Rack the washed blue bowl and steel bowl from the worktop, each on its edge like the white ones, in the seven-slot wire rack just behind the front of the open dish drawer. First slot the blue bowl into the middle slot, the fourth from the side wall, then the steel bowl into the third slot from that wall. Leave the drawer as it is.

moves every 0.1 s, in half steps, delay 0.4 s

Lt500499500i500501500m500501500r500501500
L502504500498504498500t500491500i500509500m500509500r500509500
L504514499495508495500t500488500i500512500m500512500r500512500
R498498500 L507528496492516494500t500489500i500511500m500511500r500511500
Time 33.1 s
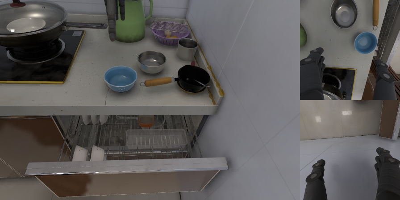C547 R563536200500600500494500600126t500425645i523574647m500574647r477574647e481503195 L472563390500600500507500400126t500576645i523426647m500426647r477426647e394469397

L509540494488524491500t500491500i500511500m500511500r500511500
L512548491487534487500t500493500i500511500m500511500r500511500
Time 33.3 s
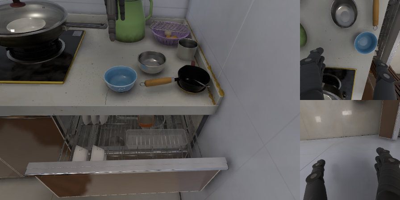C547 R563536200500600500494500600126t500425645i523574647m500574647r477574647e481503195 L472564390500600499505499400126t500574645i523428647m500428647r477428647e393470397

L514550491487544487500t500494500i500511500m500511500r500511500
L514548489489550486500t500494500i500511500m500511500r500511500
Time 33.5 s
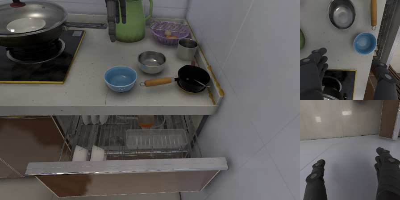C547 R563536200500600500494500600126t500425645i523574647m500574647r477574647e481503195 L473567390503600496500496400110t500565645i523437647m500437647r477437647e391476395

L512542491493554485500t500493500i500511500m500511500r500511500
L509534494495556485500t500492499i500511500m500511500r500511500
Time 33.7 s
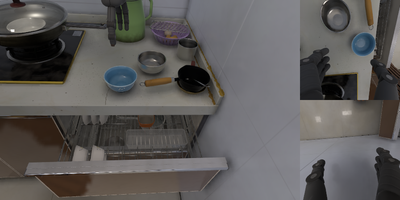C547 R563536200500600500494500600126t500425645i523574647m500574647r477574647e481503195 L474570389506599491491492401104t500562646i523441647m500441647r477441647e390481394

L505526495496558484500t500491499i500511500m500511500r500511500
L503520495498558484500t500491500i500512500m500512500r500512500
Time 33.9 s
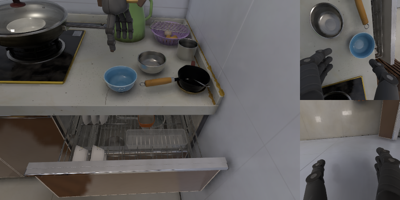C547 R562536201500600500494500600126t500425645i523574647m500574647r477574647e481503195 L475576388509598485473488405093t500559646i523448647m500448647r477448647e389490390

L501518496499558486500t500490500i500512500m500512500r500512500
L499514496499558486500t500490500i500512500m500512500r500512500
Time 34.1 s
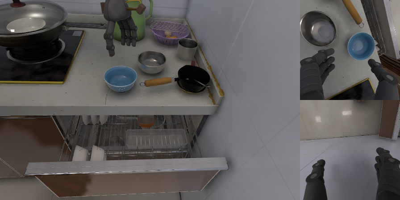C547 R563536200500600500494500600126t500425645i523574647m500574647r477574647e481503195 L477581386511597479448488416081t500555646i523456647m500456647r477456647e390499386

L497510497500560484500t500490500i500506500m500506500r500506500
L498508498502560483500t500489500i500505500m500505500r500505500
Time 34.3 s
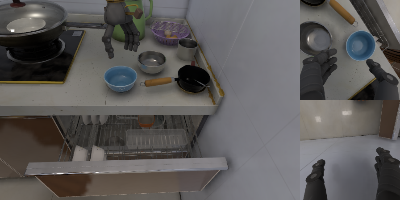C547 R563536200500600500494500600126t500425645i523574647m500574647r477574647e481503195 L477584386512596476429491430070t500550645i523462647m500462647r477462647e390502384

L498506498500558484500t500488500
L497504497500558484500t500488500
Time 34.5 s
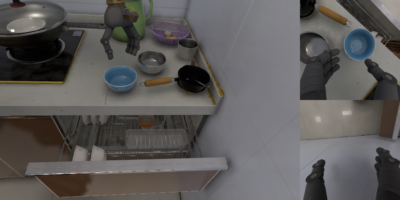C547 R563536200500600500494500600126t500425645i523574647m500574647r477574647e481503195 L477586385511595472415495447058t500545645i523469647m500469647r477469647e391504382

L496504499502560483500t500497499i500503499m500503499r500503499
L496502499502560483500t500491497i500506498m500506498r500506498
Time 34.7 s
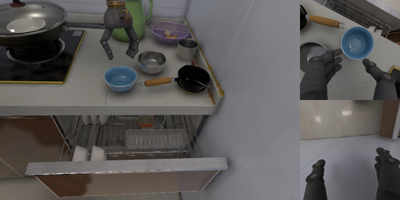C547 R563536200500600500494500600126t500425645i523574647m500574647r477574647e481503195 L477586385511595471407499463051t500541645i523472647m500472647r477472647e391505382

L496502499500560484500t500497499i500501499m500501499r500501499
L496502499500558482500t500492499i500502500m500502500r500502500
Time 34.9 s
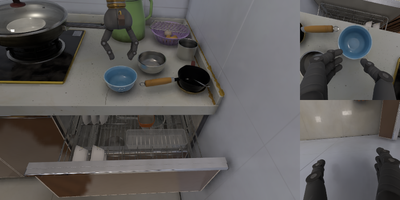C547 R563536200500600500494500600126t500425645i523574647m500574647r477574647e481503195 L477587385510594469401505485044t500535645i523473647m500473647r477473647e392506382

L494502499502558481500t500500501i500497501m500497501r500497501
L492500500502560483500
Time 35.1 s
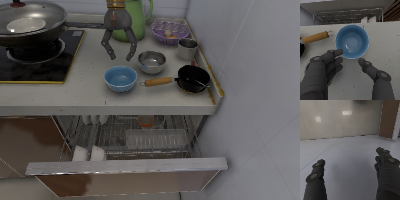C547 R563536200500600500494500600126t500425645i523574647m500574647r477574647e481503195 L477588385509594467401512508039t500531645i523475647m500475647r477475647e393507381

L494500499500560484500t500502501
L496500499500558482500
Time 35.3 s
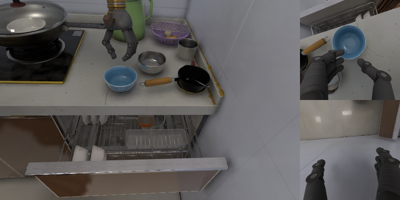C547 R563536200500600500494500600126t500425645i523574647m500574647r477574647e481503195 L476588385508594465406519530033t500528644i523477646m500477646r477477646e393507381

L496500499500556482500
L494500499500552484500
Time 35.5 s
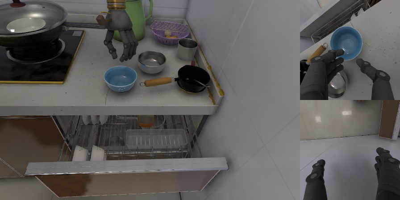C547 R563536200500600500494500600126t500425645i523574647m500574647r477574647e481503195 L475588384506593464421526555033t500526644i523475646m500475646r477475646e394508380

L494500499501544487500
L496500501500532490500
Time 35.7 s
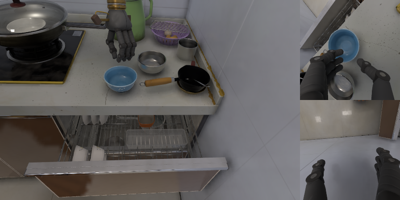C547 R563536200500600500494500600126t500425645i523574647m500574647r477574647e481503195 L475588384504593463437531571035t500527645i523475646m500475646r477475646e395508380

L498500500501522494500
L498500498501514496500
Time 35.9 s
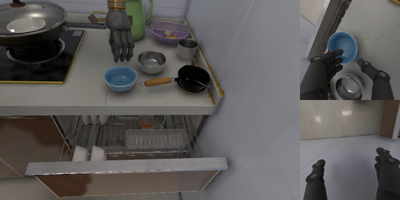C547 R563536200500600500494500600126t500425645i523574647m500574647r477574647e481503195 L474588384503593463451534580035t500528645i523475646m500475646r477475646e395508380

hold
L500498500500502498500
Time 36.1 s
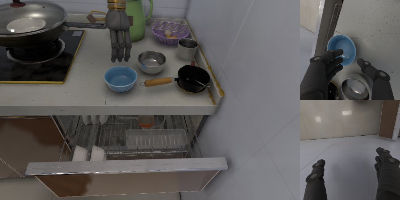C547 R563536200500600500494500600126t500425645i523574647m500574647r477574647e481503195 L474588384501593462468536587035t500528645i523474646m500474646r477474646e395509380

L500498500500502500500
hold
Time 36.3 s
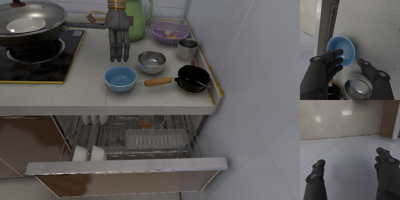C547 R563536200500600500494500600126t500425645i523574647m500574647r477574647e481503195 L473588384501593463473536589035t500528645i523474646m500474646r477474646e395509379

hold
L500514500
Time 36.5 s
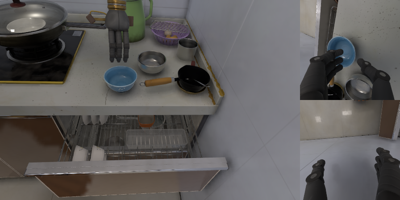C547 R563536200500600500494500600126t500425645i523574647m500574647r477574647e481503195 L474588384501593463475536590035t500528645i523474646m500474646r477474646e395509380

L500530498
L502546498
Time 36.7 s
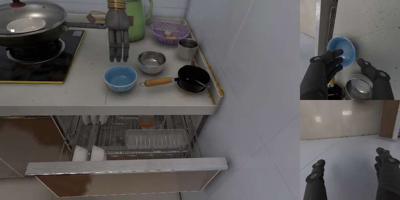C547 R563536200500600500494500600126t500425645i523574647m500574647r477574647e481503195 L473588384500593463475536590035t500528645i523474646m500474646r477474646e395509379

L502556498500500498500
L500554498
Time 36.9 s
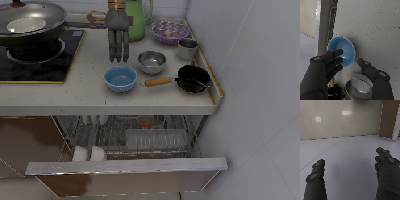C547 R563536200500600500494500600126t500425645i523574647m500574647r477574647e481503195 L473590384500593463475536590035t500528645i523474646m500474646r477474646e396510379

L498544500
L500532500
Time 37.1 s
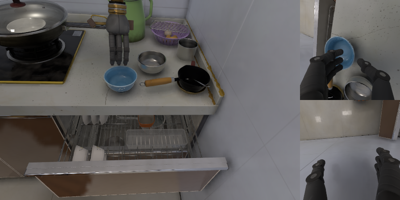C547 R563536200500600500494500600126t500425645i523574647m500574647r477574647e481503195 L474593384500593463475536590035t500528645i523474646m500474646r477474646e397511378

L500524498
hold
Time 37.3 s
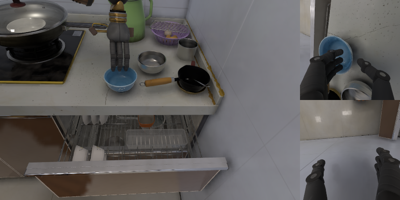C547 R563536200500600500494500600126t500425645i523574647m500574647r477574647e481503195 L474600384501592462475537589035t500528645i523474646m500474646r477474646e399515374

hold
L498500500
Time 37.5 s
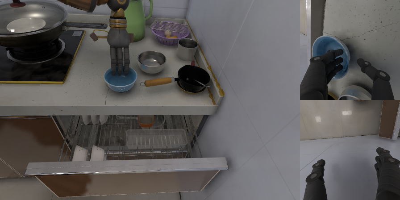C547 R563536200500600500494500600126t500425645i523574647m500574647r477574647e481503195 L474605384501592462475537589035t500528645i523474646m500474646r477474646e402519371

hold
hold
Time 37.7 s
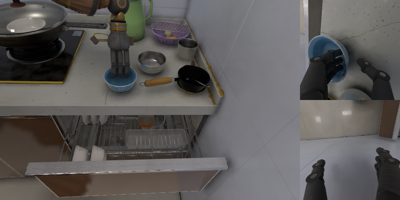C547 R563536200500600500494500600126t500425645i523574647m500574647r477574647e481503195 L474606384501593462475537589035t500528645i523474646m500474646r477474646e402519370

hold
Lt500488501i500506500m500507501r500506500
Lt500480494
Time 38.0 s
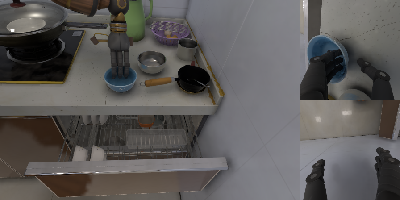C547 R563536200500600500494500600126t500425645i523574647m500574647r477574647e481503195 L474606384501593462475537590035t500528645i523474646m500474646r477474646e402519370

Lt500479494m500507501
Lt500479492i500505500m500509499r500506500
Lt500483493i500506500r500507500
Lt500484493i500506499r500508499
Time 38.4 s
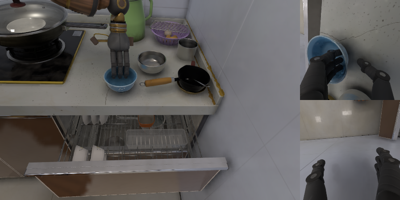C547 R563536200500600500494500600126t500425645i523574647m500574647r477574647e481503195 L474607384501593462475537590030t500524645i523476647m500477647r477476647e402519370

Lt500485493i500507499r500509498
Lt500485493i500508498r500510497
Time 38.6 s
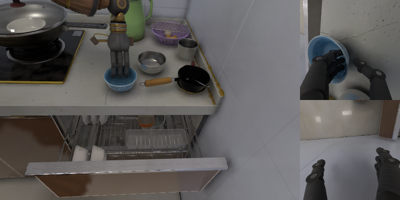C547 R563536200500600500494500600126t500425645i523574647m500574647r477574647e481503195 L474606384501593462475537590015t500513642i523479647m500480648r477478647e402519370

Lt500484492i500509497m500503500r500511496
Li500509497m500504500
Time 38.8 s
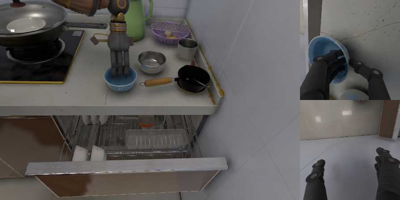C547 R563536200500600500494500600126t500425645i523574647m500574647r477574647e481503195 L474606384501593462475537590003t500505640i523480647m500485647r477479647e402519370

hold
hold
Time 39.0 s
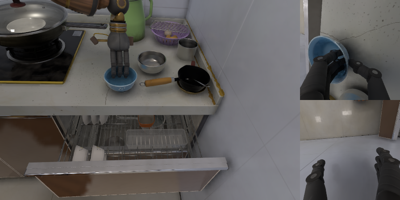C547 R563536200500600500494500600126t500425645i523574647m500574647r477574647e481503195 L474606384501593462475537590000t500504640i523479648m500486647r477479648e402519370

L502488500i500504498m500503498r500504498
L502472500i500505497m500504497r500506497
L500460500i500506497r500507497
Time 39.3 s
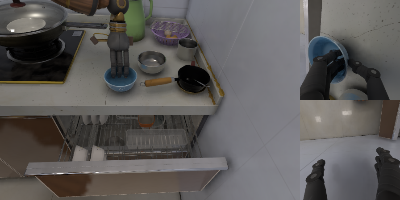C547 R563536200500600500494500600126t500425645i523574647m500574647r477574647e481503195 L473606384501592462475537589000t500502640i523478648m500485648r477478648e402519370

L500452498i500510497m500507497r500511497
L493444489500510500500i500513496m500510496r500513496
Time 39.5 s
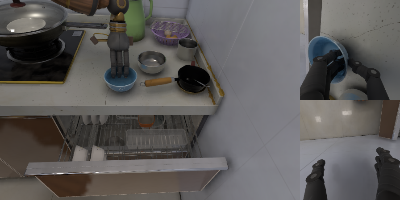C547 R563536200500600500494500600126t500425645i523574647m500574647r477574647e481503195 L474605384501592462475537589000t500501640i523478648m500485648r477478648e402519371

L490440476502522498500m500511497
L496454454506532492500
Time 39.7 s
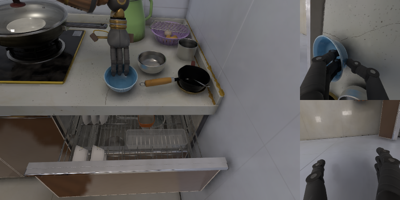C547 R563536200500600500494500600126t500425645i523574647m500574647r477574647e481503195 L474601384501593462475537590000t500498638i523476647m500484647r477476647e400517373

L506472437509538488500
L516490427511540483500
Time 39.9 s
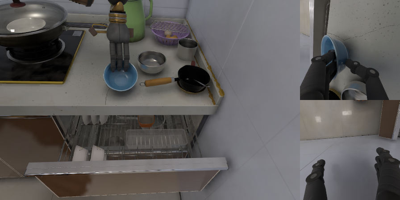C547 R563536201500600500494500600126t500425645i523574647m500574647r477574647e481503195 L474597383501593463476536590000t500497638i523475648m500484647r477477647e398515374

L523502421512542481500
L526512416516544478500
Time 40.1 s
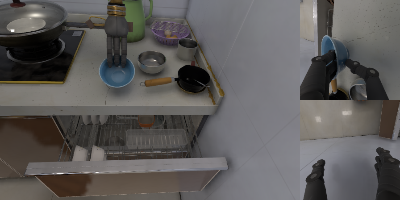C547 R563536201500600500494500600126t500425645i523574647m500574647r477574647e481503195 L473590378498594466490534593000t500497638i523476648m500484647r477477647e394511378

L530520415517544476500
L528530418521542475500
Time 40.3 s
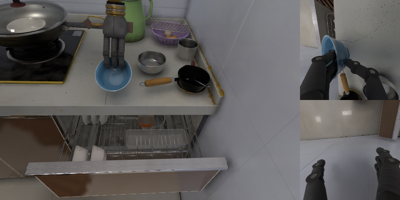C547 R563536200500600500494500600126t500425645i523574647m500574647r477574647e481503195 L474589370499595470507530595000t500497638i523476648m500484647r477477647e392513375

L529536420523542474500
L529542428525542474500
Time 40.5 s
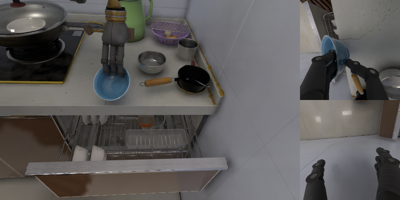C547 R563536200500600500494500600126t500425645i523574647m500574647r477574647e481503195 L476590364501597474521525595000t500497638i523476648m500484647r477477647e392516373

L527548437529542475500
L524554445534542476500
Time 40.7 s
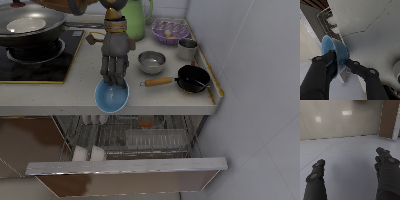C547 R563536201500600500494500600126t500425645i523574647m500574647r477574647e481503195 L481594352508598483542512590000t500497638i523476648m500484647r477477647e390527360

L522558454536542477500
L521560458536542479500
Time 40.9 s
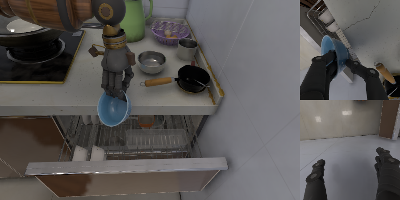C547 R563536200500600500494500600126t500425645i523574647m500574647r477574647e481503195 L484598344516598490557499582000t500497638i523476647m500484647r477477647e389534348

L520560463536540479500
L518560469537536481500
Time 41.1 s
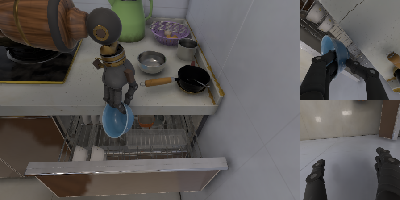C547 R563536200500600500494500600126t500425645i523574647m500574647r477574647e481503195 L487605338524597499569483571000t500497638i523476648m500484647r477477647e388539335

L515558474536534486500
L511556477530532487500
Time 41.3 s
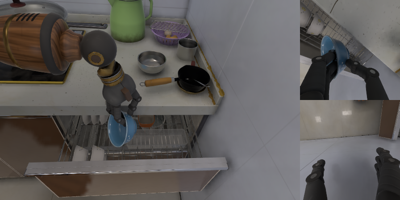C547 R563536200500600500494500600126t500425645i523574647m500574647r477574647e481503195 L490611333533594508577469555000t500498638i523476647m500484647r477477647e387542324

L508554480526528488500
L505554485523522491500
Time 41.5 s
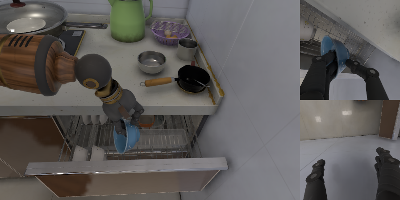C547 R563536200500600500494500600126t500425645i523574647m500574647r477574647e481503195 L493618330541590516581456538000t500498638i523476647m500484647r477477647e386543315

L502550489515516495500
L499540494507510496500
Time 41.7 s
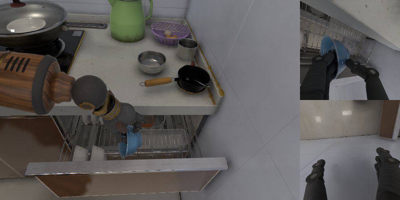C547 R563536200500600500494500600126t500425645i523574647m500574647r477574647e481503195 L494622328546587520583450526000t500498638i523476647m500484647r477477647e387543312

L498530498504504499500
L496520501
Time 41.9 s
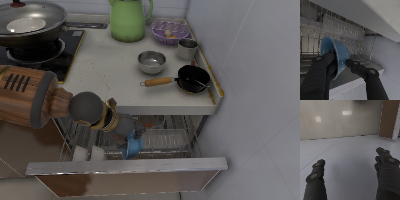C547 R563536200500600500494500600126t500425645i523574647m500574647r477574647e481503195 L495630325552582524582444510000t500498638i523476647m500484647r477477647e388543307

L498510500
L498504500
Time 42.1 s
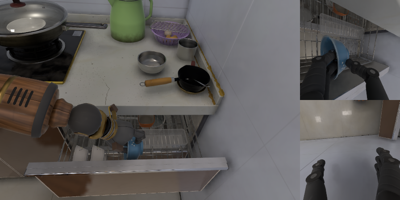C547 R563536200500600500494500600126t500425645i523574647m500574647r477574647e481503195 L496634325554580524582443505000t500498638i523476648m500484647r477477647e389543306

hold
hold
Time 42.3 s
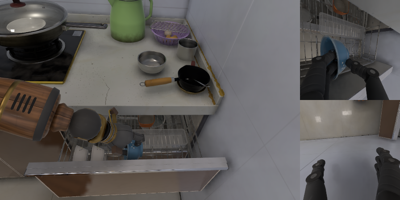C547 R563536201500600500494500600126t500425645i523574647m500574647r477574647e481503195 L495637325555580525582443504000t500498638i523476648m500484647r477477647e392544306

L495510505496502493500
L492522508493502487500
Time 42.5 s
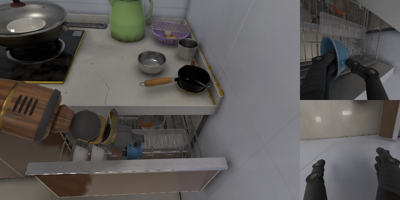C547 R563536200500600500494500600126t500425645i523574647m500574647r477574647e481503195 L495638325555580525582443504000t500498638i523476647m500484647r477477647e392544306

L488530509491504488500
L489534505490504492500
L488534501493504495500
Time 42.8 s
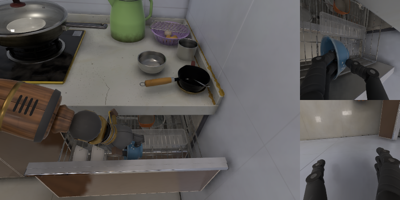C547 R563536200500600500494500600126t500425645i523574647m500574647r477574647e481503195 L495638325555580524582442504000t500498638i523476647m500484647r477477647e392544307

L490530500
L489524498498500500500
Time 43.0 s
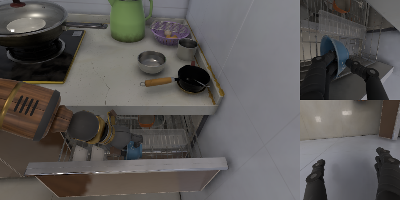C547 R563536200500600500494500600126t500425645i523574647m500574647r477574647e481503195 L494641326560577521578438505000t500498638i523476647m500484647r477477647e392544309

L491516498496500501500
L491516498497500503500
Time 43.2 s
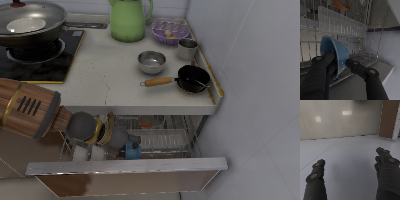C547 R563536201500600500494500600126t500425645i523574647m500574647r477574647e481503195 L493645326562577518577436506000t500498638i523476647m500484647r477477647e393544310

L493516497499500504500
L498516498500500508500
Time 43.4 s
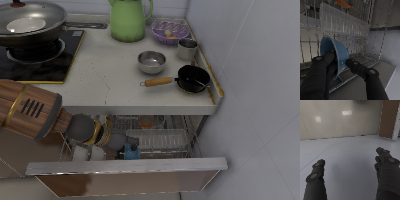C547 R563536200500600500494500600126t500425645i523574647m500574647r477574647e481503195 L492649326562576517577436506000t500498638i523476647m500484647r477477647e395544311

L500516500498500511500
L502514500498500511500
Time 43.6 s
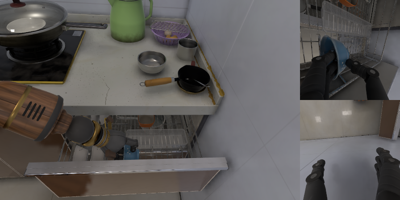C547 R563536200500600500494500600126t500425645i523574647m500574647r477574647e481503195 L491651326562577516577436507000t500498638i523476647m500484647r477477647e396544311

L504514499500500510500
L504512499500500510500
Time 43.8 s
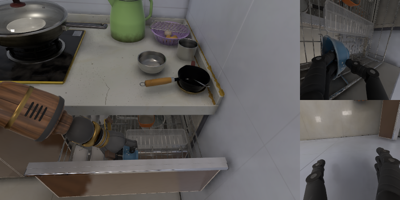C547 R563536200500600500494500600126t500425645i523574647m500574647r477574647e481503195 L491652326561578515578437507000t500498638i523476648m500484647r477477647e397544311

L504510499498500511500
hold
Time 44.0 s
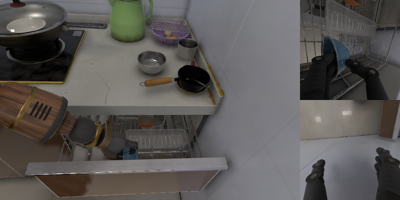C547 R563536200500600500494500600126t500425645i523574647m500574647r477574647e481503195 L491654326557580515580441508000t500498638i523476648m500485647r477477647e401544311

L500502500501500504500
hold
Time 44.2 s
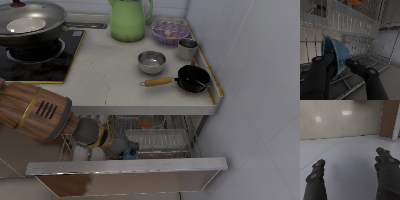C547 R563536200500600500494500600126t500425645i523574647m500574647r477574647e481503195 L491656326555582515582443507000t500498638i523476648m500485647r477477647e402544311

hold
Lt500492495i500503499m500502499r500502499
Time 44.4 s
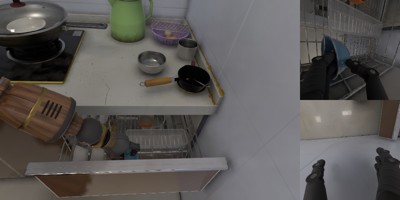C547 R563536200500600500494500600126t500425645i523574647m500574647r477574647e481503195 L492657326552584515584446508000t500498638i523476647m500485647r477477647e405544312

L496498499t500497499i500501500m500501500r500501500
L487496499500498500500t500501500i500499500m500499500r500499500
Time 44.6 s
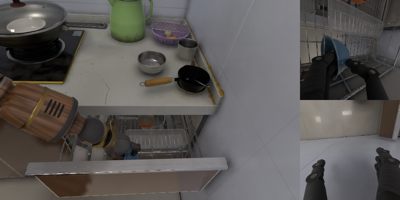C547 R563536200500600500494500600126t500425645i523574647m500574647r477574647e481503195 L492657326551585515585448507000t500498638i523476647m500485647r477478647e406543311

L477492499500496500500t500502501i500499500m500499500r500499500
L469490501500494500500t500503500i500497500m500497500r500497500
L466488502500492500500t500503499i500496499m500496499r500496499
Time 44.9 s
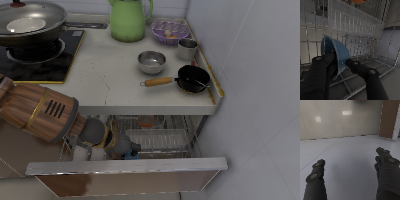C547 R563536200500600500494500600126t500425645i523574647m500574647r477574647e481503195 L492657326551585515585448507000t500498638i523476648m500484647r477477647e406543311

L466480504500490500500t500519502i500491499m500491499r500491499
L468468503500486500500t500525503i500495499r500495499
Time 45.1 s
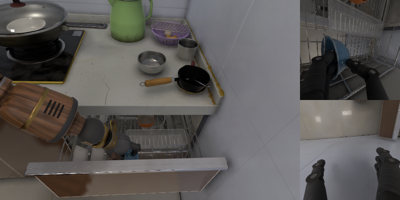C547 R563536200500600500494500600126t500425645i523574647m500574647r477574647e481503195 L491656326551585515585447508000t500500639i523475648m500483647r477476648e403544311

L476450503500480500500t500528504i500500499m500494500r500499499
L484436504498474498500t500515503i500505500r500504500
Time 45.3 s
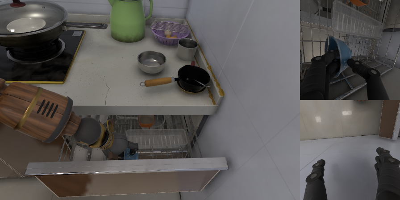C547 R563536200500600500494500600126t500425645i523574647m500574647r477574647e481503195 L488655326551585517584447510003t500503640i523474648m500482647r477475648e398544311

L487426507496468499500t500505502r500505500
L489420513491462498500i500504500
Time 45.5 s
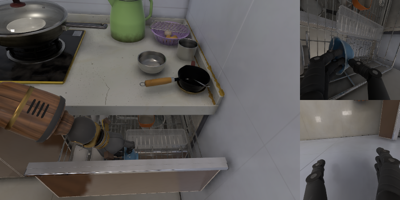C547 R563536200500600500494500600126t500425645i523574647m500574647r477574647e481503195 L485654326550585518584448513009t500506640i523471647m500480647r477472647e395544310

L490412521485456497500r500502500
L490408529479452497500
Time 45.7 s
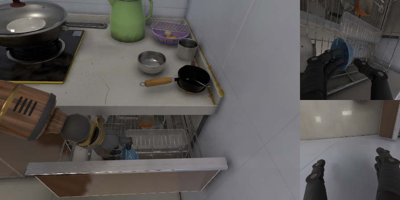C547 R563536201500600500494500600126t500425645i523574647m500574647r477574647e481503195 L482647327548585523583448521033t500526643i523469647m500475646r477470646e386543308

L490410537475448498500
L492412547473448498500
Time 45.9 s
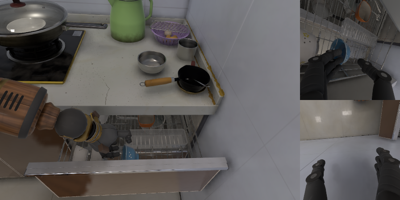C547 R563536200500600500494500600126t500425645i523574647m500574647r477574647e481503195 L481640327546585526580448530037t500529644i523472647m500474646r477472647e383543308

L492422555473448498500
L494434563471448498500
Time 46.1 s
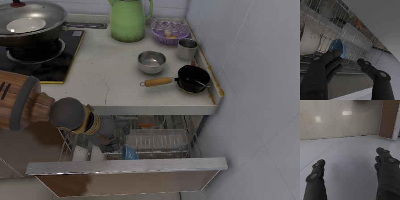C547 R563536200500600500494500600126t500425645i523574647m500574647r477574647e481503195 L479628330541587528571450550036t500528645i523473647m500474646r477474647e376541309

L496448571469448501500
L497456579470448503500
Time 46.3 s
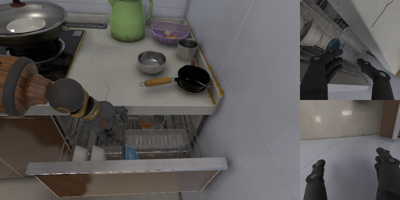C547 R563536200500600500494500600126t500425645i523574647m500574647r477574647e481503195 L478620333538589527562454564036t500527645i523474647m500474646r477474647e375541312

L500464582470446505500
L505470583470446505500
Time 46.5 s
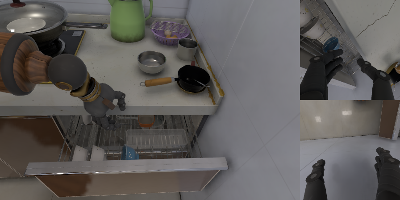C547 R563536200500600500494500600126t500425645i523574647m500574647r477574647e481503195 L477610341532592524543464583036t500527645i523474647m500474646r477474647e374538327

L509472584472446504500
L515472585472446504500
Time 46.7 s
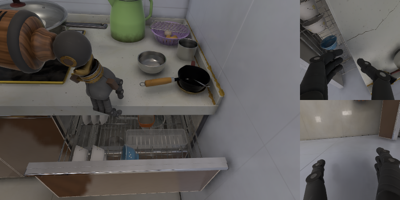C547 R563536200500600500494500600126t500425645i523574647m500574647r477574647e481503195 L476604349527594519525474593036t500527645i523474647m500474646r477474647e376534342

L521476583470446503500
L525478584472444502500
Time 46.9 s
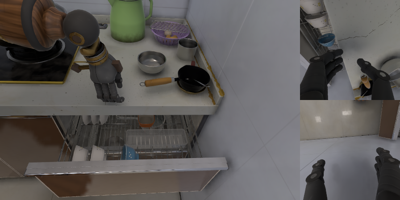C547 R563536201500600500494500600126t500425645i523574647m500574647r477574647e481503195 L476601358522597513505486599036t500527645i523474647m500474646r477474647e379528355

L527478584471444500500
L529480582473444498500
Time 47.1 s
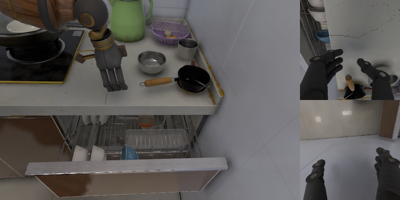C547 R563536201500600500494500600126t500425645i523574647m500574647r477574647e481503195 L477598367519598507485496599036t500527645i523474647m500474646r477474647e383522366

L526482580472446496500
L526484578474448496500
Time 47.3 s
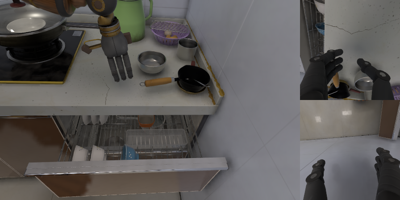C547 R563536200500600500494500600126t500425645i523574647m500574647r477574647e481503195 L480595377517599499464507593036t500527645i523474647m500474646r477474647e388516373

L522486569478452495500
L519490555482460494500
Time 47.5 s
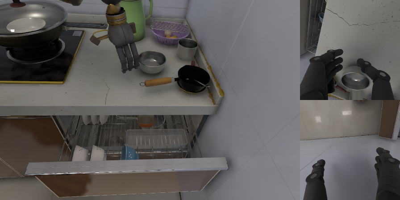C547 R563536201500600500494500600126t500425645i523574647m500574647r477574647e481503195 L483593386518598492445516582036t500527645i523474647m500474646r477474647e392512377

L513492538487472495500
L508494525491482498500
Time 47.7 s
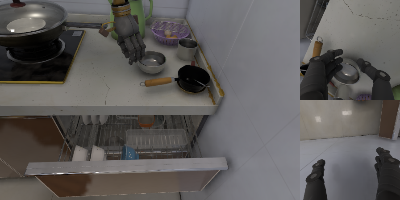C547 R563536200500600500494500600126t500425645i523574647m500574647r477574647e481503195 L486591393520597487433523570036t500527645i523474647m500474646r477474647e394511378

L503496514496490499500
L501498506498494498500
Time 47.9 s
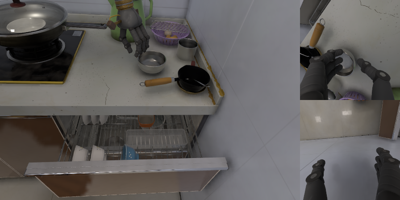C547 R563536201500600500494500600126t500425645i523574647m500574647r477574647e481503195 L488590401525595483421530554036t500527645i523474647m500474646r477474647e398509380

L501498504
hold
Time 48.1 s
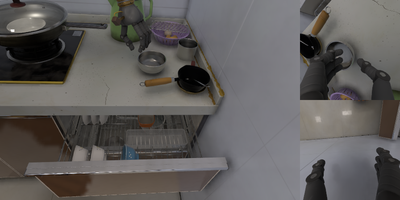C547 R563536201500600500494500600126t500425645i523574647m500574647r477574647e481503195 L490589406529594480416535541036t500527645i523474647m500474646r477474647e401508380

hold
L500514500
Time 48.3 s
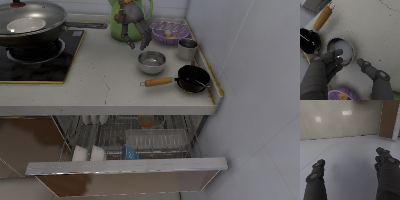C547 R563536200500600500494500600126t500425645i523574647m500574647r477574647e481503195 L491588407530593479414536537036t500527645i523474647m500474646r477474647e401508380

L500530500
L502546500
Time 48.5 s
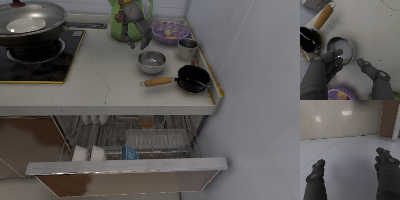C547 R563536200500600500494500600126t500425645i523574647m500574647r477574647e481503195 L491588407531593479414536536036t500527645i523474647m500474646r477474647e401508380

L502556502502500502500
L500554502
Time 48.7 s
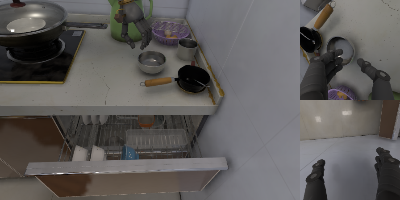C547 R563536200500600500494500600126t500425645i523574647m500574647r477574647e481503195 L491589408531593480414536537036t500527645i523474647m500474646r477474647e402509380

L500544500
L500532498
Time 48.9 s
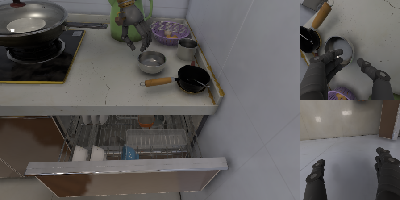C547 R563536200500600500494500600126t500425645i523574647m500574647r477574647e481503195 L491593408531593479414536537036t500527645i523474647m500474646r477474647e404512377

L498522498
L498512500
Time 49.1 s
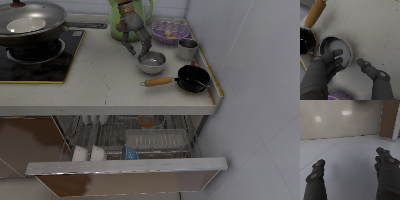C547 R563536201500600500494500600126t500425645i523574647m500574647r477574647e481503195 L491600408530593480414536537036t500527645i523474647m500474646r477474647e408514374

hold
hold
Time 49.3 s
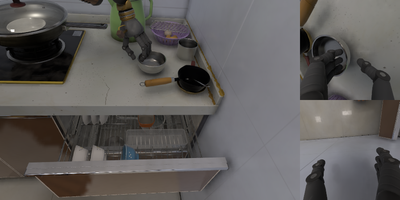C547 R563536201500600500494500600126t500425645i523574647m500574647r477574647e481503195 L491603408530593480414535537036t500527645i523474647m500474646r477474647e410515373

hold
Lt500489501i500507500m500507501r500506500
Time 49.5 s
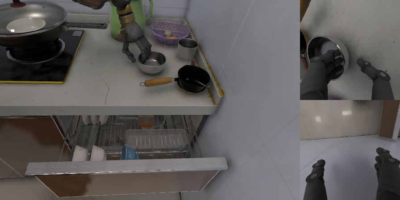C547 R563536200500600500494500600126t500425645i523574647m500574647r477574647e481503195 L491606408530593480414535537036t500527645i523474647m500474646r477474647e411516372

Lt500480494
Lt500480494m500507501r500506500
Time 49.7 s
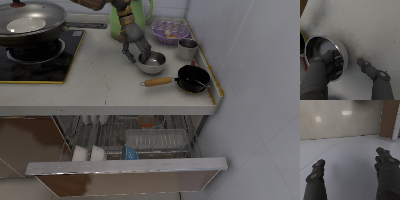C547 R563536200500600500494500600126t500425645i523574647m500574647r477574647e481503195 L491606408530593480414535537036t500527645i523474647m500474646r477474647e412516372

Lt500480492m500509499r500508499
Lt500483493i500502500r500508499
Lt500485494i500502500r500508499
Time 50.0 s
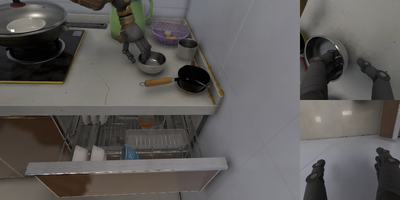C547 R563536200500600500494500600126t500425645i523574647m500574647r477574647e481503195 L491606408530593480414535537034t500526645i523475647m500475647r477475647e412516372

Lt500486494
Lt500486495i500504499m500502500
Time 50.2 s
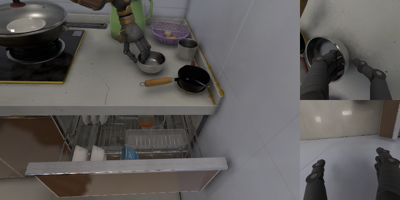C547 R563536200500600500494500600126t500425645i523574647m500574647r477574647e481503195 L491606408530593480414535537016t500513642i523479647m500480648r477478647e412516372

Li500506498m500504500
Lt500486494i500509497m500506499r500508497
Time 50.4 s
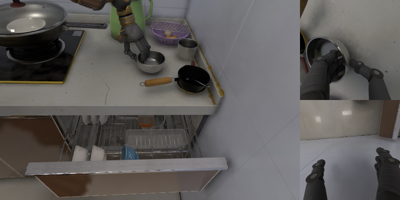C547 R563536200500600500494500600126t500425645i523574647m500574647r477574647e481503195 L491606408530593480414535537003t500505639i523480647m500484647r477481647e412516372

Lt500486493i500510497m500509498r500508497
Li500512496m500511496r500507497
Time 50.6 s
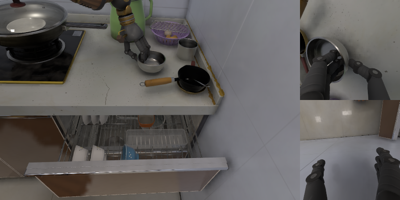C547 R562536200500600500494500600126t500425645i523574647m500574647r477574647e481503195 L491606408530593480414536537000t500503639i523478648m500485647r477480647e411516372

L500500498
L500488498
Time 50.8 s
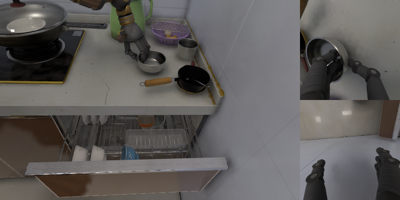C547 R563536200500600500494500600126t500425645i523574647m500574647r477574647e481503195 L491606408530593480414536537000t500501640i523477648m500484648r477479648e411516372

L500472500
L498460502
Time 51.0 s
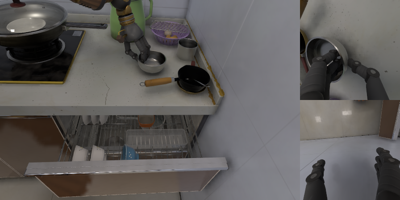C547 R563536200500600500494500600126t500425645i523574647m500574647r477574647e481503195 L491606408530593480414536537000t500501640i523477648m500484648r477479647e411516372

L500452498
L508442488503508497500
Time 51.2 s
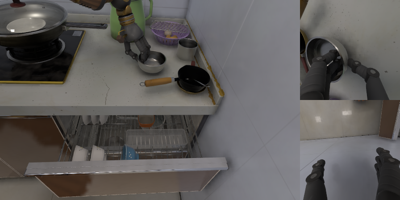C547 R563536200500600500494500600126t500425645i523574647m500574647r477574647e481503195 L491605408530593480414536537000t500500640i523478647m500485648r477478647e410516372

L516438472507520494500
L525442455511530493500
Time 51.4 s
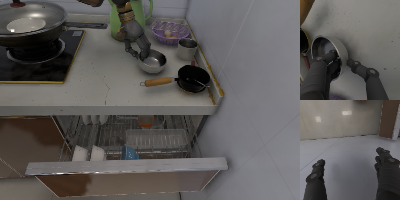C547 R563536200500600500494500600126t500425645i523574647m500574647r477574647e481503195 L491602408530593480414535537000t500499640i523478647m500485648r477478647e409515373

L532448443516538490500
L536454434520544487500
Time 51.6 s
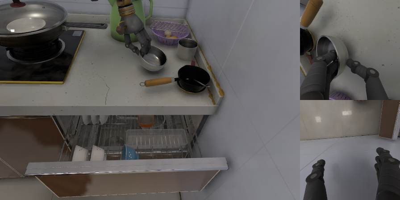C547 R563536201500600500494500600126t500425645i523574647m500574647r477574647e481503195 L492595407530593481415535539000t500499639i523478647m500485648r477478647e404512377

L537460428521548485500
L535470420523550484500
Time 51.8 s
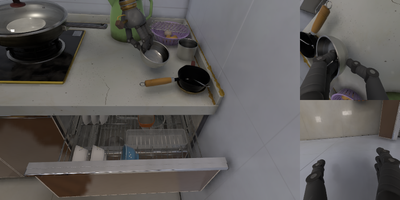C547 R563536201500600500494500600126t500425645i523574647m500574647r477574647e481503195 L495588402530594482421535550000t500499639i523478647m500485648r477478647e402510378

L533480419525552484500
L531492419527552484500
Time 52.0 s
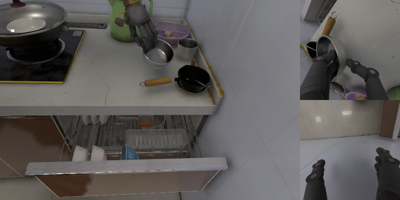C547 R563536200500600500494500600126t500425645i523574647m500574647r477574647e481503195 L499583395532593484432534565000t500499639i523478647m500485648r477478647e400510378

L527504420529552485500
L522518423531550485500
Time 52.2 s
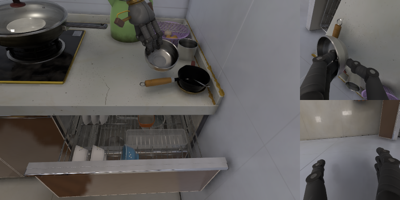C547 R563536201500600500494500600126t500425645i523574647m500574647r477574647e481503195 L503580386534593486449531580000t500499639i523478647m500485648r477478647e400513377

L518528426534550486500
L513536429536548488500i500504499m500504498r500505499
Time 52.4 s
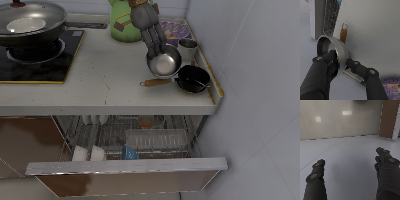C547 R563536201500600500494500600126t500425645i523574647m500574647r477574647e481503195 L506579377537592489468524592000t500499639i523478647m500485648r477478647e400517373

L510542434536548488500i500506498m500506497r500507497
L506548437537546490500i500508498m500507497r500509497
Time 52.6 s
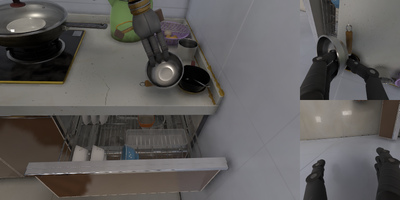C547 R563536200500600500494500600126t500425645i523574647m500574647r477574647e481503195 L509581369541591493488514598000t500499639i523478647m500485648r477478647e400523366

L504552438539546489500i500512496m500510496r500511496
L503554440541544491500i500513496m500513495r500513496
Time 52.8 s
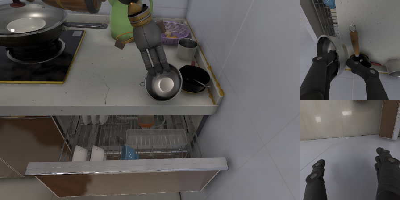C547 R563536201500600500494500600126t500425645i523574647m500574647r477574647e481503195 L511585361544590497507500600000t500499639i523478647m500484648r477477648e399529357

L502556444543544492500
L500558447544544494500
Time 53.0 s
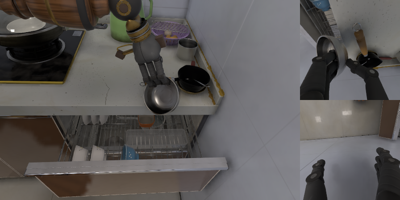C547 R563536200500600500494500600126t500425645i523574647m500574647r477574647e481503195 L511589356547588500521489597000t500498639i523477648m500483648r477477648e399532353

L499560449544542494500
L498560453544542494500
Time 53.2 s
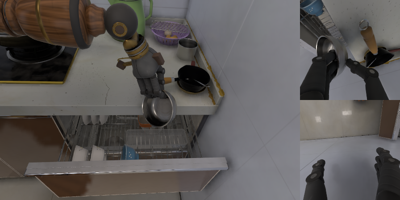C547 R563536201500600500494500600126t500425645i523574647m500574647r477574647e481503195 L512596347552585507540469586000t500498639i523477647m500484647r477477647e397539338

L497560458544540496500
L496558464540538497500
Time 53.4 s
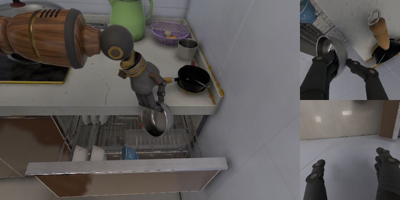C547 R563536200500600500494500600126t500425645i523574647m500574647r477574647e481503195 L512601343554583511550458576000t500498639i523477647m500484647r477478647e396540333

L495554468536536498500
L496552472532530497500
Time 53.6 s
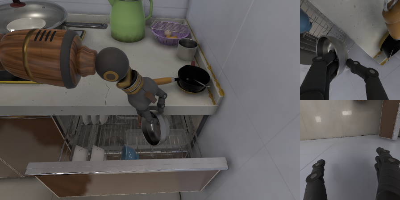C547 R563536200500600500494500600126t500425645i523574647m500574647r477574647e481503195 L513610336559579517562442554000t500498639i523477647m500484647r477478647e395543320

L495550477528526498500
L494546483522524499500
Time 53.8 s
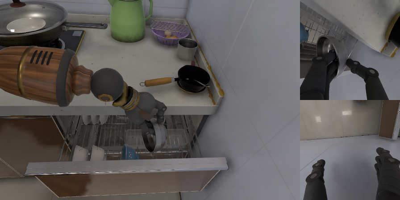C547 R563536200500600500494500600126t500425645i523574647m500574647r477574647e481503195 L512617332563575520568434534000t500498639i523477647m500484647r477478647e395544314

L495542489516518500500
L496536493510510500500
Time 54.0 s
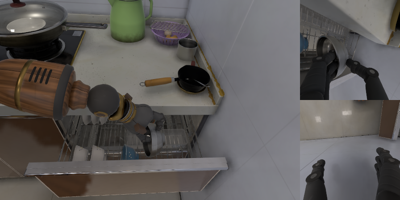C547 R563536200500600500494500600126t500425645i523574647m500574647r477574647e481503195 L512621330565573521570431520000t500498639i523477647m500484647r477478647e395544312

L497530497
L498518498
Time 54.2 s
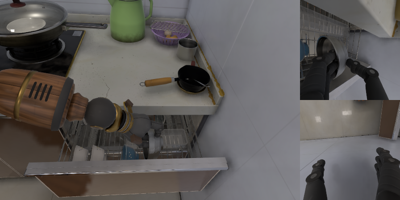C547 R563536200500600500494500600126t500425645i523574647m500574647r477574647e481503195 L511628327569569522571429503000t500498639i523477647m500484647r477478647e398544309

L498508500
L498504500
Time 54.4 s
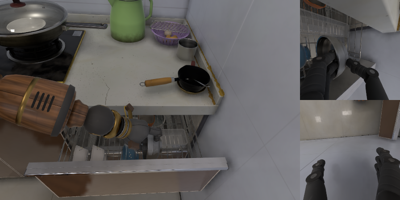C547 R563536200500600500494500600126t500425645i523574647m500574647r477574647e481503195 L511632326570568522571429497000t500498639i523477647m500484647r477478647e400544309

hold
hold
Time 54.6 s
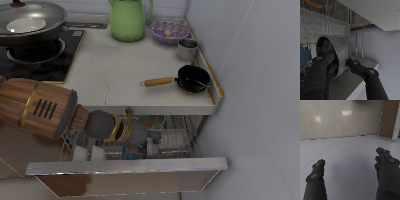C547 R563536200500600500494500600126t500425645i523574647m500574647r477574647e481503195 L511634326570568522570429497000t500498639i523477647m500484647r477478647e401544309

hold
L496512501494500501500
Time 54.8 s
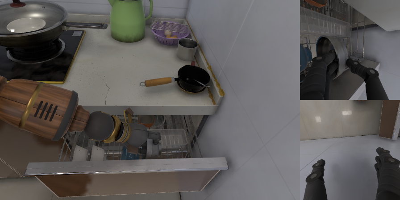C547 R563536200500600500494500600126t500425645i523574647m500574647r477574647e481503195 L511635326570568522570429497000t500498639i523477647m500484647r477478647e402544309

L493528504490498502500
L495536505491498504500
L497540503491500506500
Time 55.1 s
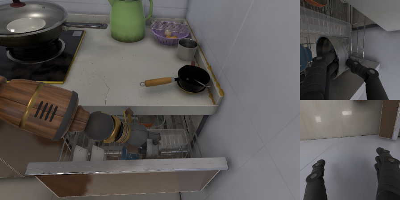C547 R563536200500600500494500600126t500425645i523574647m500574647r477574647e481503195 L511635326570568522570429497000t500498639i523477647m500484647r477478647e402544309

L494534501493502506500
L494526499497502505500
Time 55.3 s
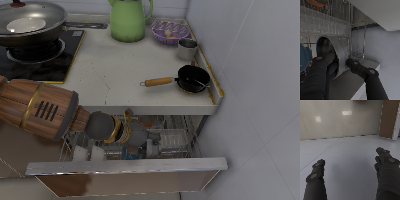C547 R563536200500600500494500600126t500425645i523574647m500574647r477574647e481503195 L510638326569569520571430499000t500498639i523477647m500484647r477478647e403544310

L493520497499500504500
L491518498498500502500
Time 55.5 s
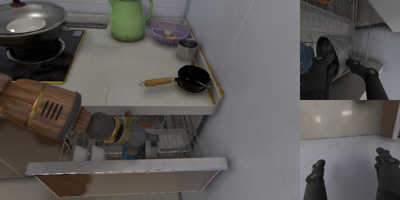C547 R563536200500600500494500600126t500425645i523574647m500574647r477574647e481503195 L510642327568571518572431502000t500498639i523477647m500484647r477478647e407543311

L493516497498500500500
L494516499498500502500
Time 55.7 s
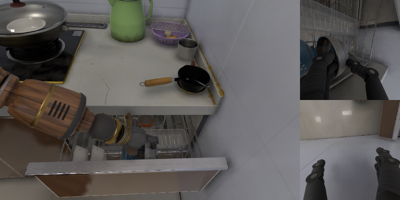C547 R563536201500600500494500600126t500425645i523574647m500574647r477574647e481503195 L509646327567573516573432503000t500498639i523477647m500484647r477478647e410543312

L495516497499500504500
L498516498499500506500
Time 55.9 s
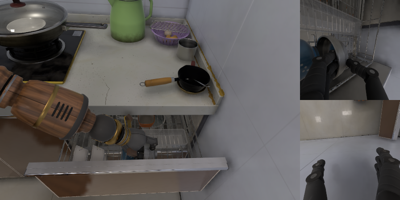C547 R563536200500600500494500600126t500425645i523574647m500574647r477574647e481503195 L508648327566574516574433503000t500498639i523477647m500484647r477478647e411543312

L500514498498500509500
L502514500498500511500
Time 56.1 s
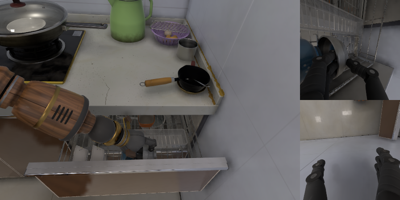C547 R563536200500600500494500600126t500425645i523574647m500574647r477574647e481503195 L508649326566574515574433504000t500498639i523477647m500484647r477478647e412543312

L504512501500500510500
L504510499500500510500
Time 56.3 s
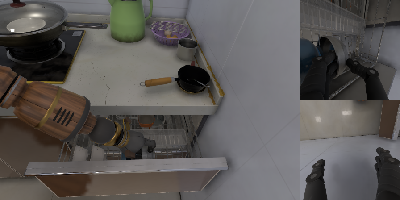C547 R563536200500600500494500600126t500425645i523574647m500574647r477574647e481503195 L507651326565575515575434504000t500498639i523477647m500484647r477478647e414542312

hold
hold
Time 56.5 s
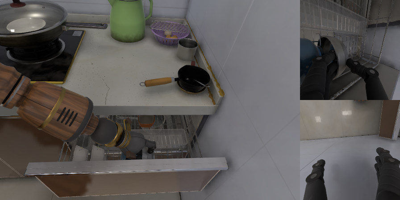C547 R563536200500600500494500600126t500425645i523574647m500574647r477574647e481503195 L508652326562577514577437505000t500498639i523477647m500484647r477478647e416542312

hold
L500500500
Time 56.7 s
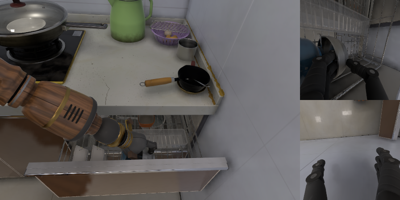C547 R563536200500600500494500600126t500425645i523574647m500574647r477574647e481503195 L508654326559580515580440505000t500498639i523477647m500484647r477478647e421541312

hold
L500502500t500495497i500502500m500502500r500501500
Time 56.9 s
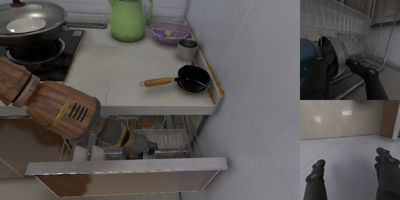C547 R563536200500600500494500600126t500425645i523574647m500574647r477574647e481503195 L508655326557581514581441505000t500498639i523477647m500484647r477478647e421541312

L500504500t500499500i500500501m500501500r500501500
L496502499t500501500i500499500m500499500r500499500
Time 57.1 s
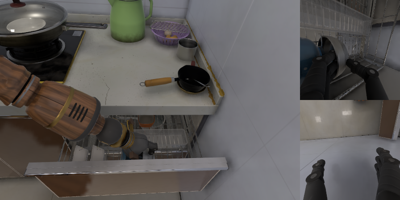C547 R563536200500600500494500600126t500425645i523574647m500574647r477574647e481503195 L508655326558581514581441505000t500498639i523477647m500484647r477478647e421541312

L489500498t500503500i500498499m500498499r500498499
L483496498t500504500i500496499m500496499r500497499
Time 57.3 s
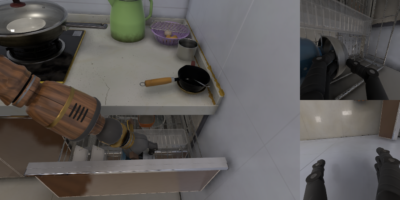C547 R563536200500600500494500600126t500425645i523574647m500574647r477574647e481503195 L508655326557581514581441505000t500498639i523477647m500484647r477478647e422541312

L479494499t500514501i500493499m500493499r500493499
L475490499500498500500t500525504i500492500m500492500r500491500
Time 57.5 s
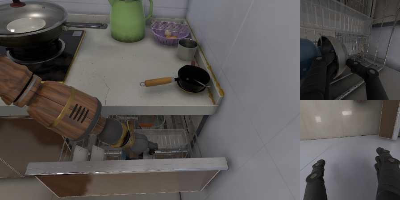C547 R563536200500600500494500600126t500425645i523574647m500574647r477574647e481503195 L509655326558580514581441505000t500499639i523476648m500483648r477477648e422540312

L475488499t500528504i500496500m500494500r500495500
L477482499500496500500t500518503i500501500r500501500
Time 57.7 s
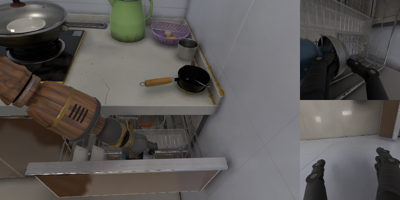C547 R563536200500600500494500600126t500425645i523574647m500574647r477574647e481503195 L508655326557581514581441505001t500501640i523476648m500483648r477477648e421541312

L477472499500496500500t500508502i500505500r500505500
L477458499500494500500
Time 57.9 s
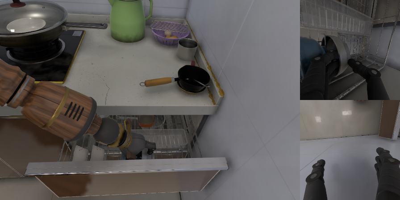C547 R563536200500600500494500600126t500425645i523574647m500574647r477574647e481503195 L506654326557581514581442505007t500505640i523473647m500480647r477474647e417542312

L484446500500492500500
L487434499500492498500i500502499
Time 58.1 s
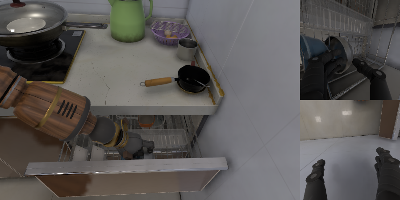C547 R563536200500600500494500600126t500425645i523574647m500574647r477574647e481503195 L503653326557581515581442505026t500520643i523469647m500475647r477469647e412543312

L491422496500490498500
L492410494500488502500
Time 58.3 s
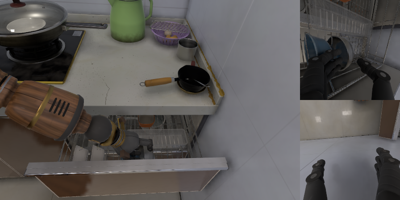C547 R563536200500600500494500600126t500425645i523574647m500574647r477574647e481503195 L500650326556581516581442507036t500528644i523470647m500474647r477471647e406544311

L496398493501488506500
L498402492502488508500
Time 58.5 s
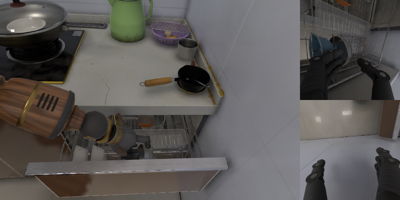C547 R563536200500600500494500600126t500425645i523574647m500574647r477574647e481503195 L498643326556581518581442510036t500528645i523473647m500474647r477474647e395544310

L499414494500488510500
L498432498500490510500
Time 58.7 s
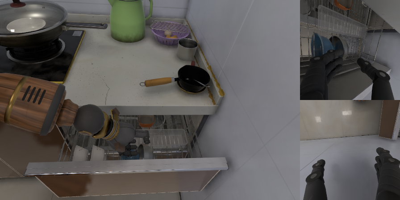C547 R563536200500600500494500600126t500425645i523574647m500574647r477574647e481503195 L497636325556581519580442513036t500528645i523474647m500474647r477474647e392544309

L498452498500494508500
L498472498499496506500
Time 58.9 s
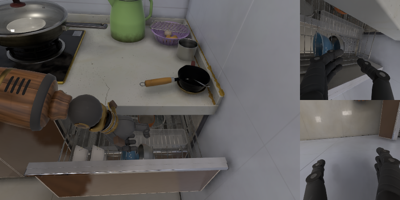C547 R563536200500600500494500600126t500425645i523574647m500574647r477574647e481503195 L496625325553582522581444516036t500528645i523474646m500474647r477474647e387543307

hold
L500498500
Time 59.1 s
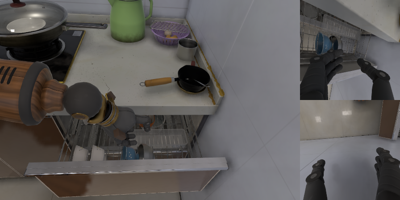C547 R563536200500600500494500600126t500425645i523574647m500574647r477574647e481503195 L496615324549584524582447520036t500528645i523474646m500474647r477474647e385543305

hold
hold
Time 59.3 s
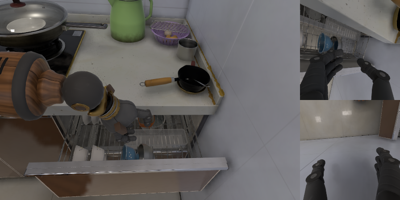C547 R563536200500600500494500600126t500425645i523574647m500574647r477574647e481503195 L495609324545586525584450522036t500528645i523474646m500474647r477474647e385543303

hold
hold
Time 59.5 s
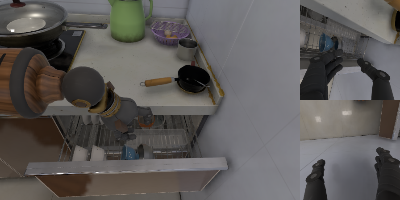C547 R563536200500600500494500600126t500425645i523574647m500574647r477574647e481503195 L495608324544586525584451523036t500528645i523474646m500474647r477474647e385543303

hold
hold
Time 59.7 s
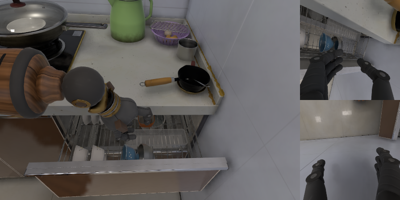C547 R563536200500600500494500600126t500425645i523574647m500574647r477574647e481503195 L495608324544586525584451523036t500528645i523474646m500474647r477474647e385543303

hold
hold
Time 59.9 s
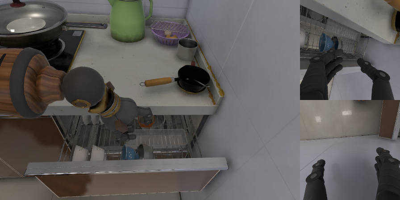C547 R563536200500600500494500600126t500425645i523574647m500574647r477574647e481503195 L495608324544586526584451523036t500528645i523474646m500474647r477474647e385543303

hold
hold
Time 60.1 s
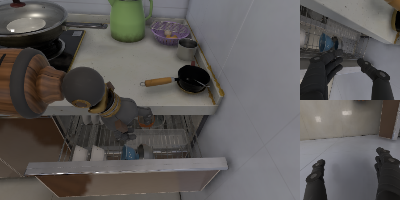C547 R563536200500600500494500600126t500425645i523574647m500574647r477574647e481503195 L495608324544586526584451523036t500528645i523474646m500474647r477474647e385543303

hold
hold
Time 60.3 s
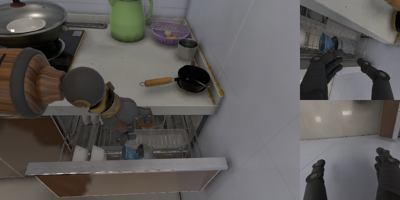C547 R563536200500600500494500600126t500425645i523574647m500574647r477574647e481503195 L495608324544586526584451523036t500528645i523474646m500474647r477474647e385543303

done
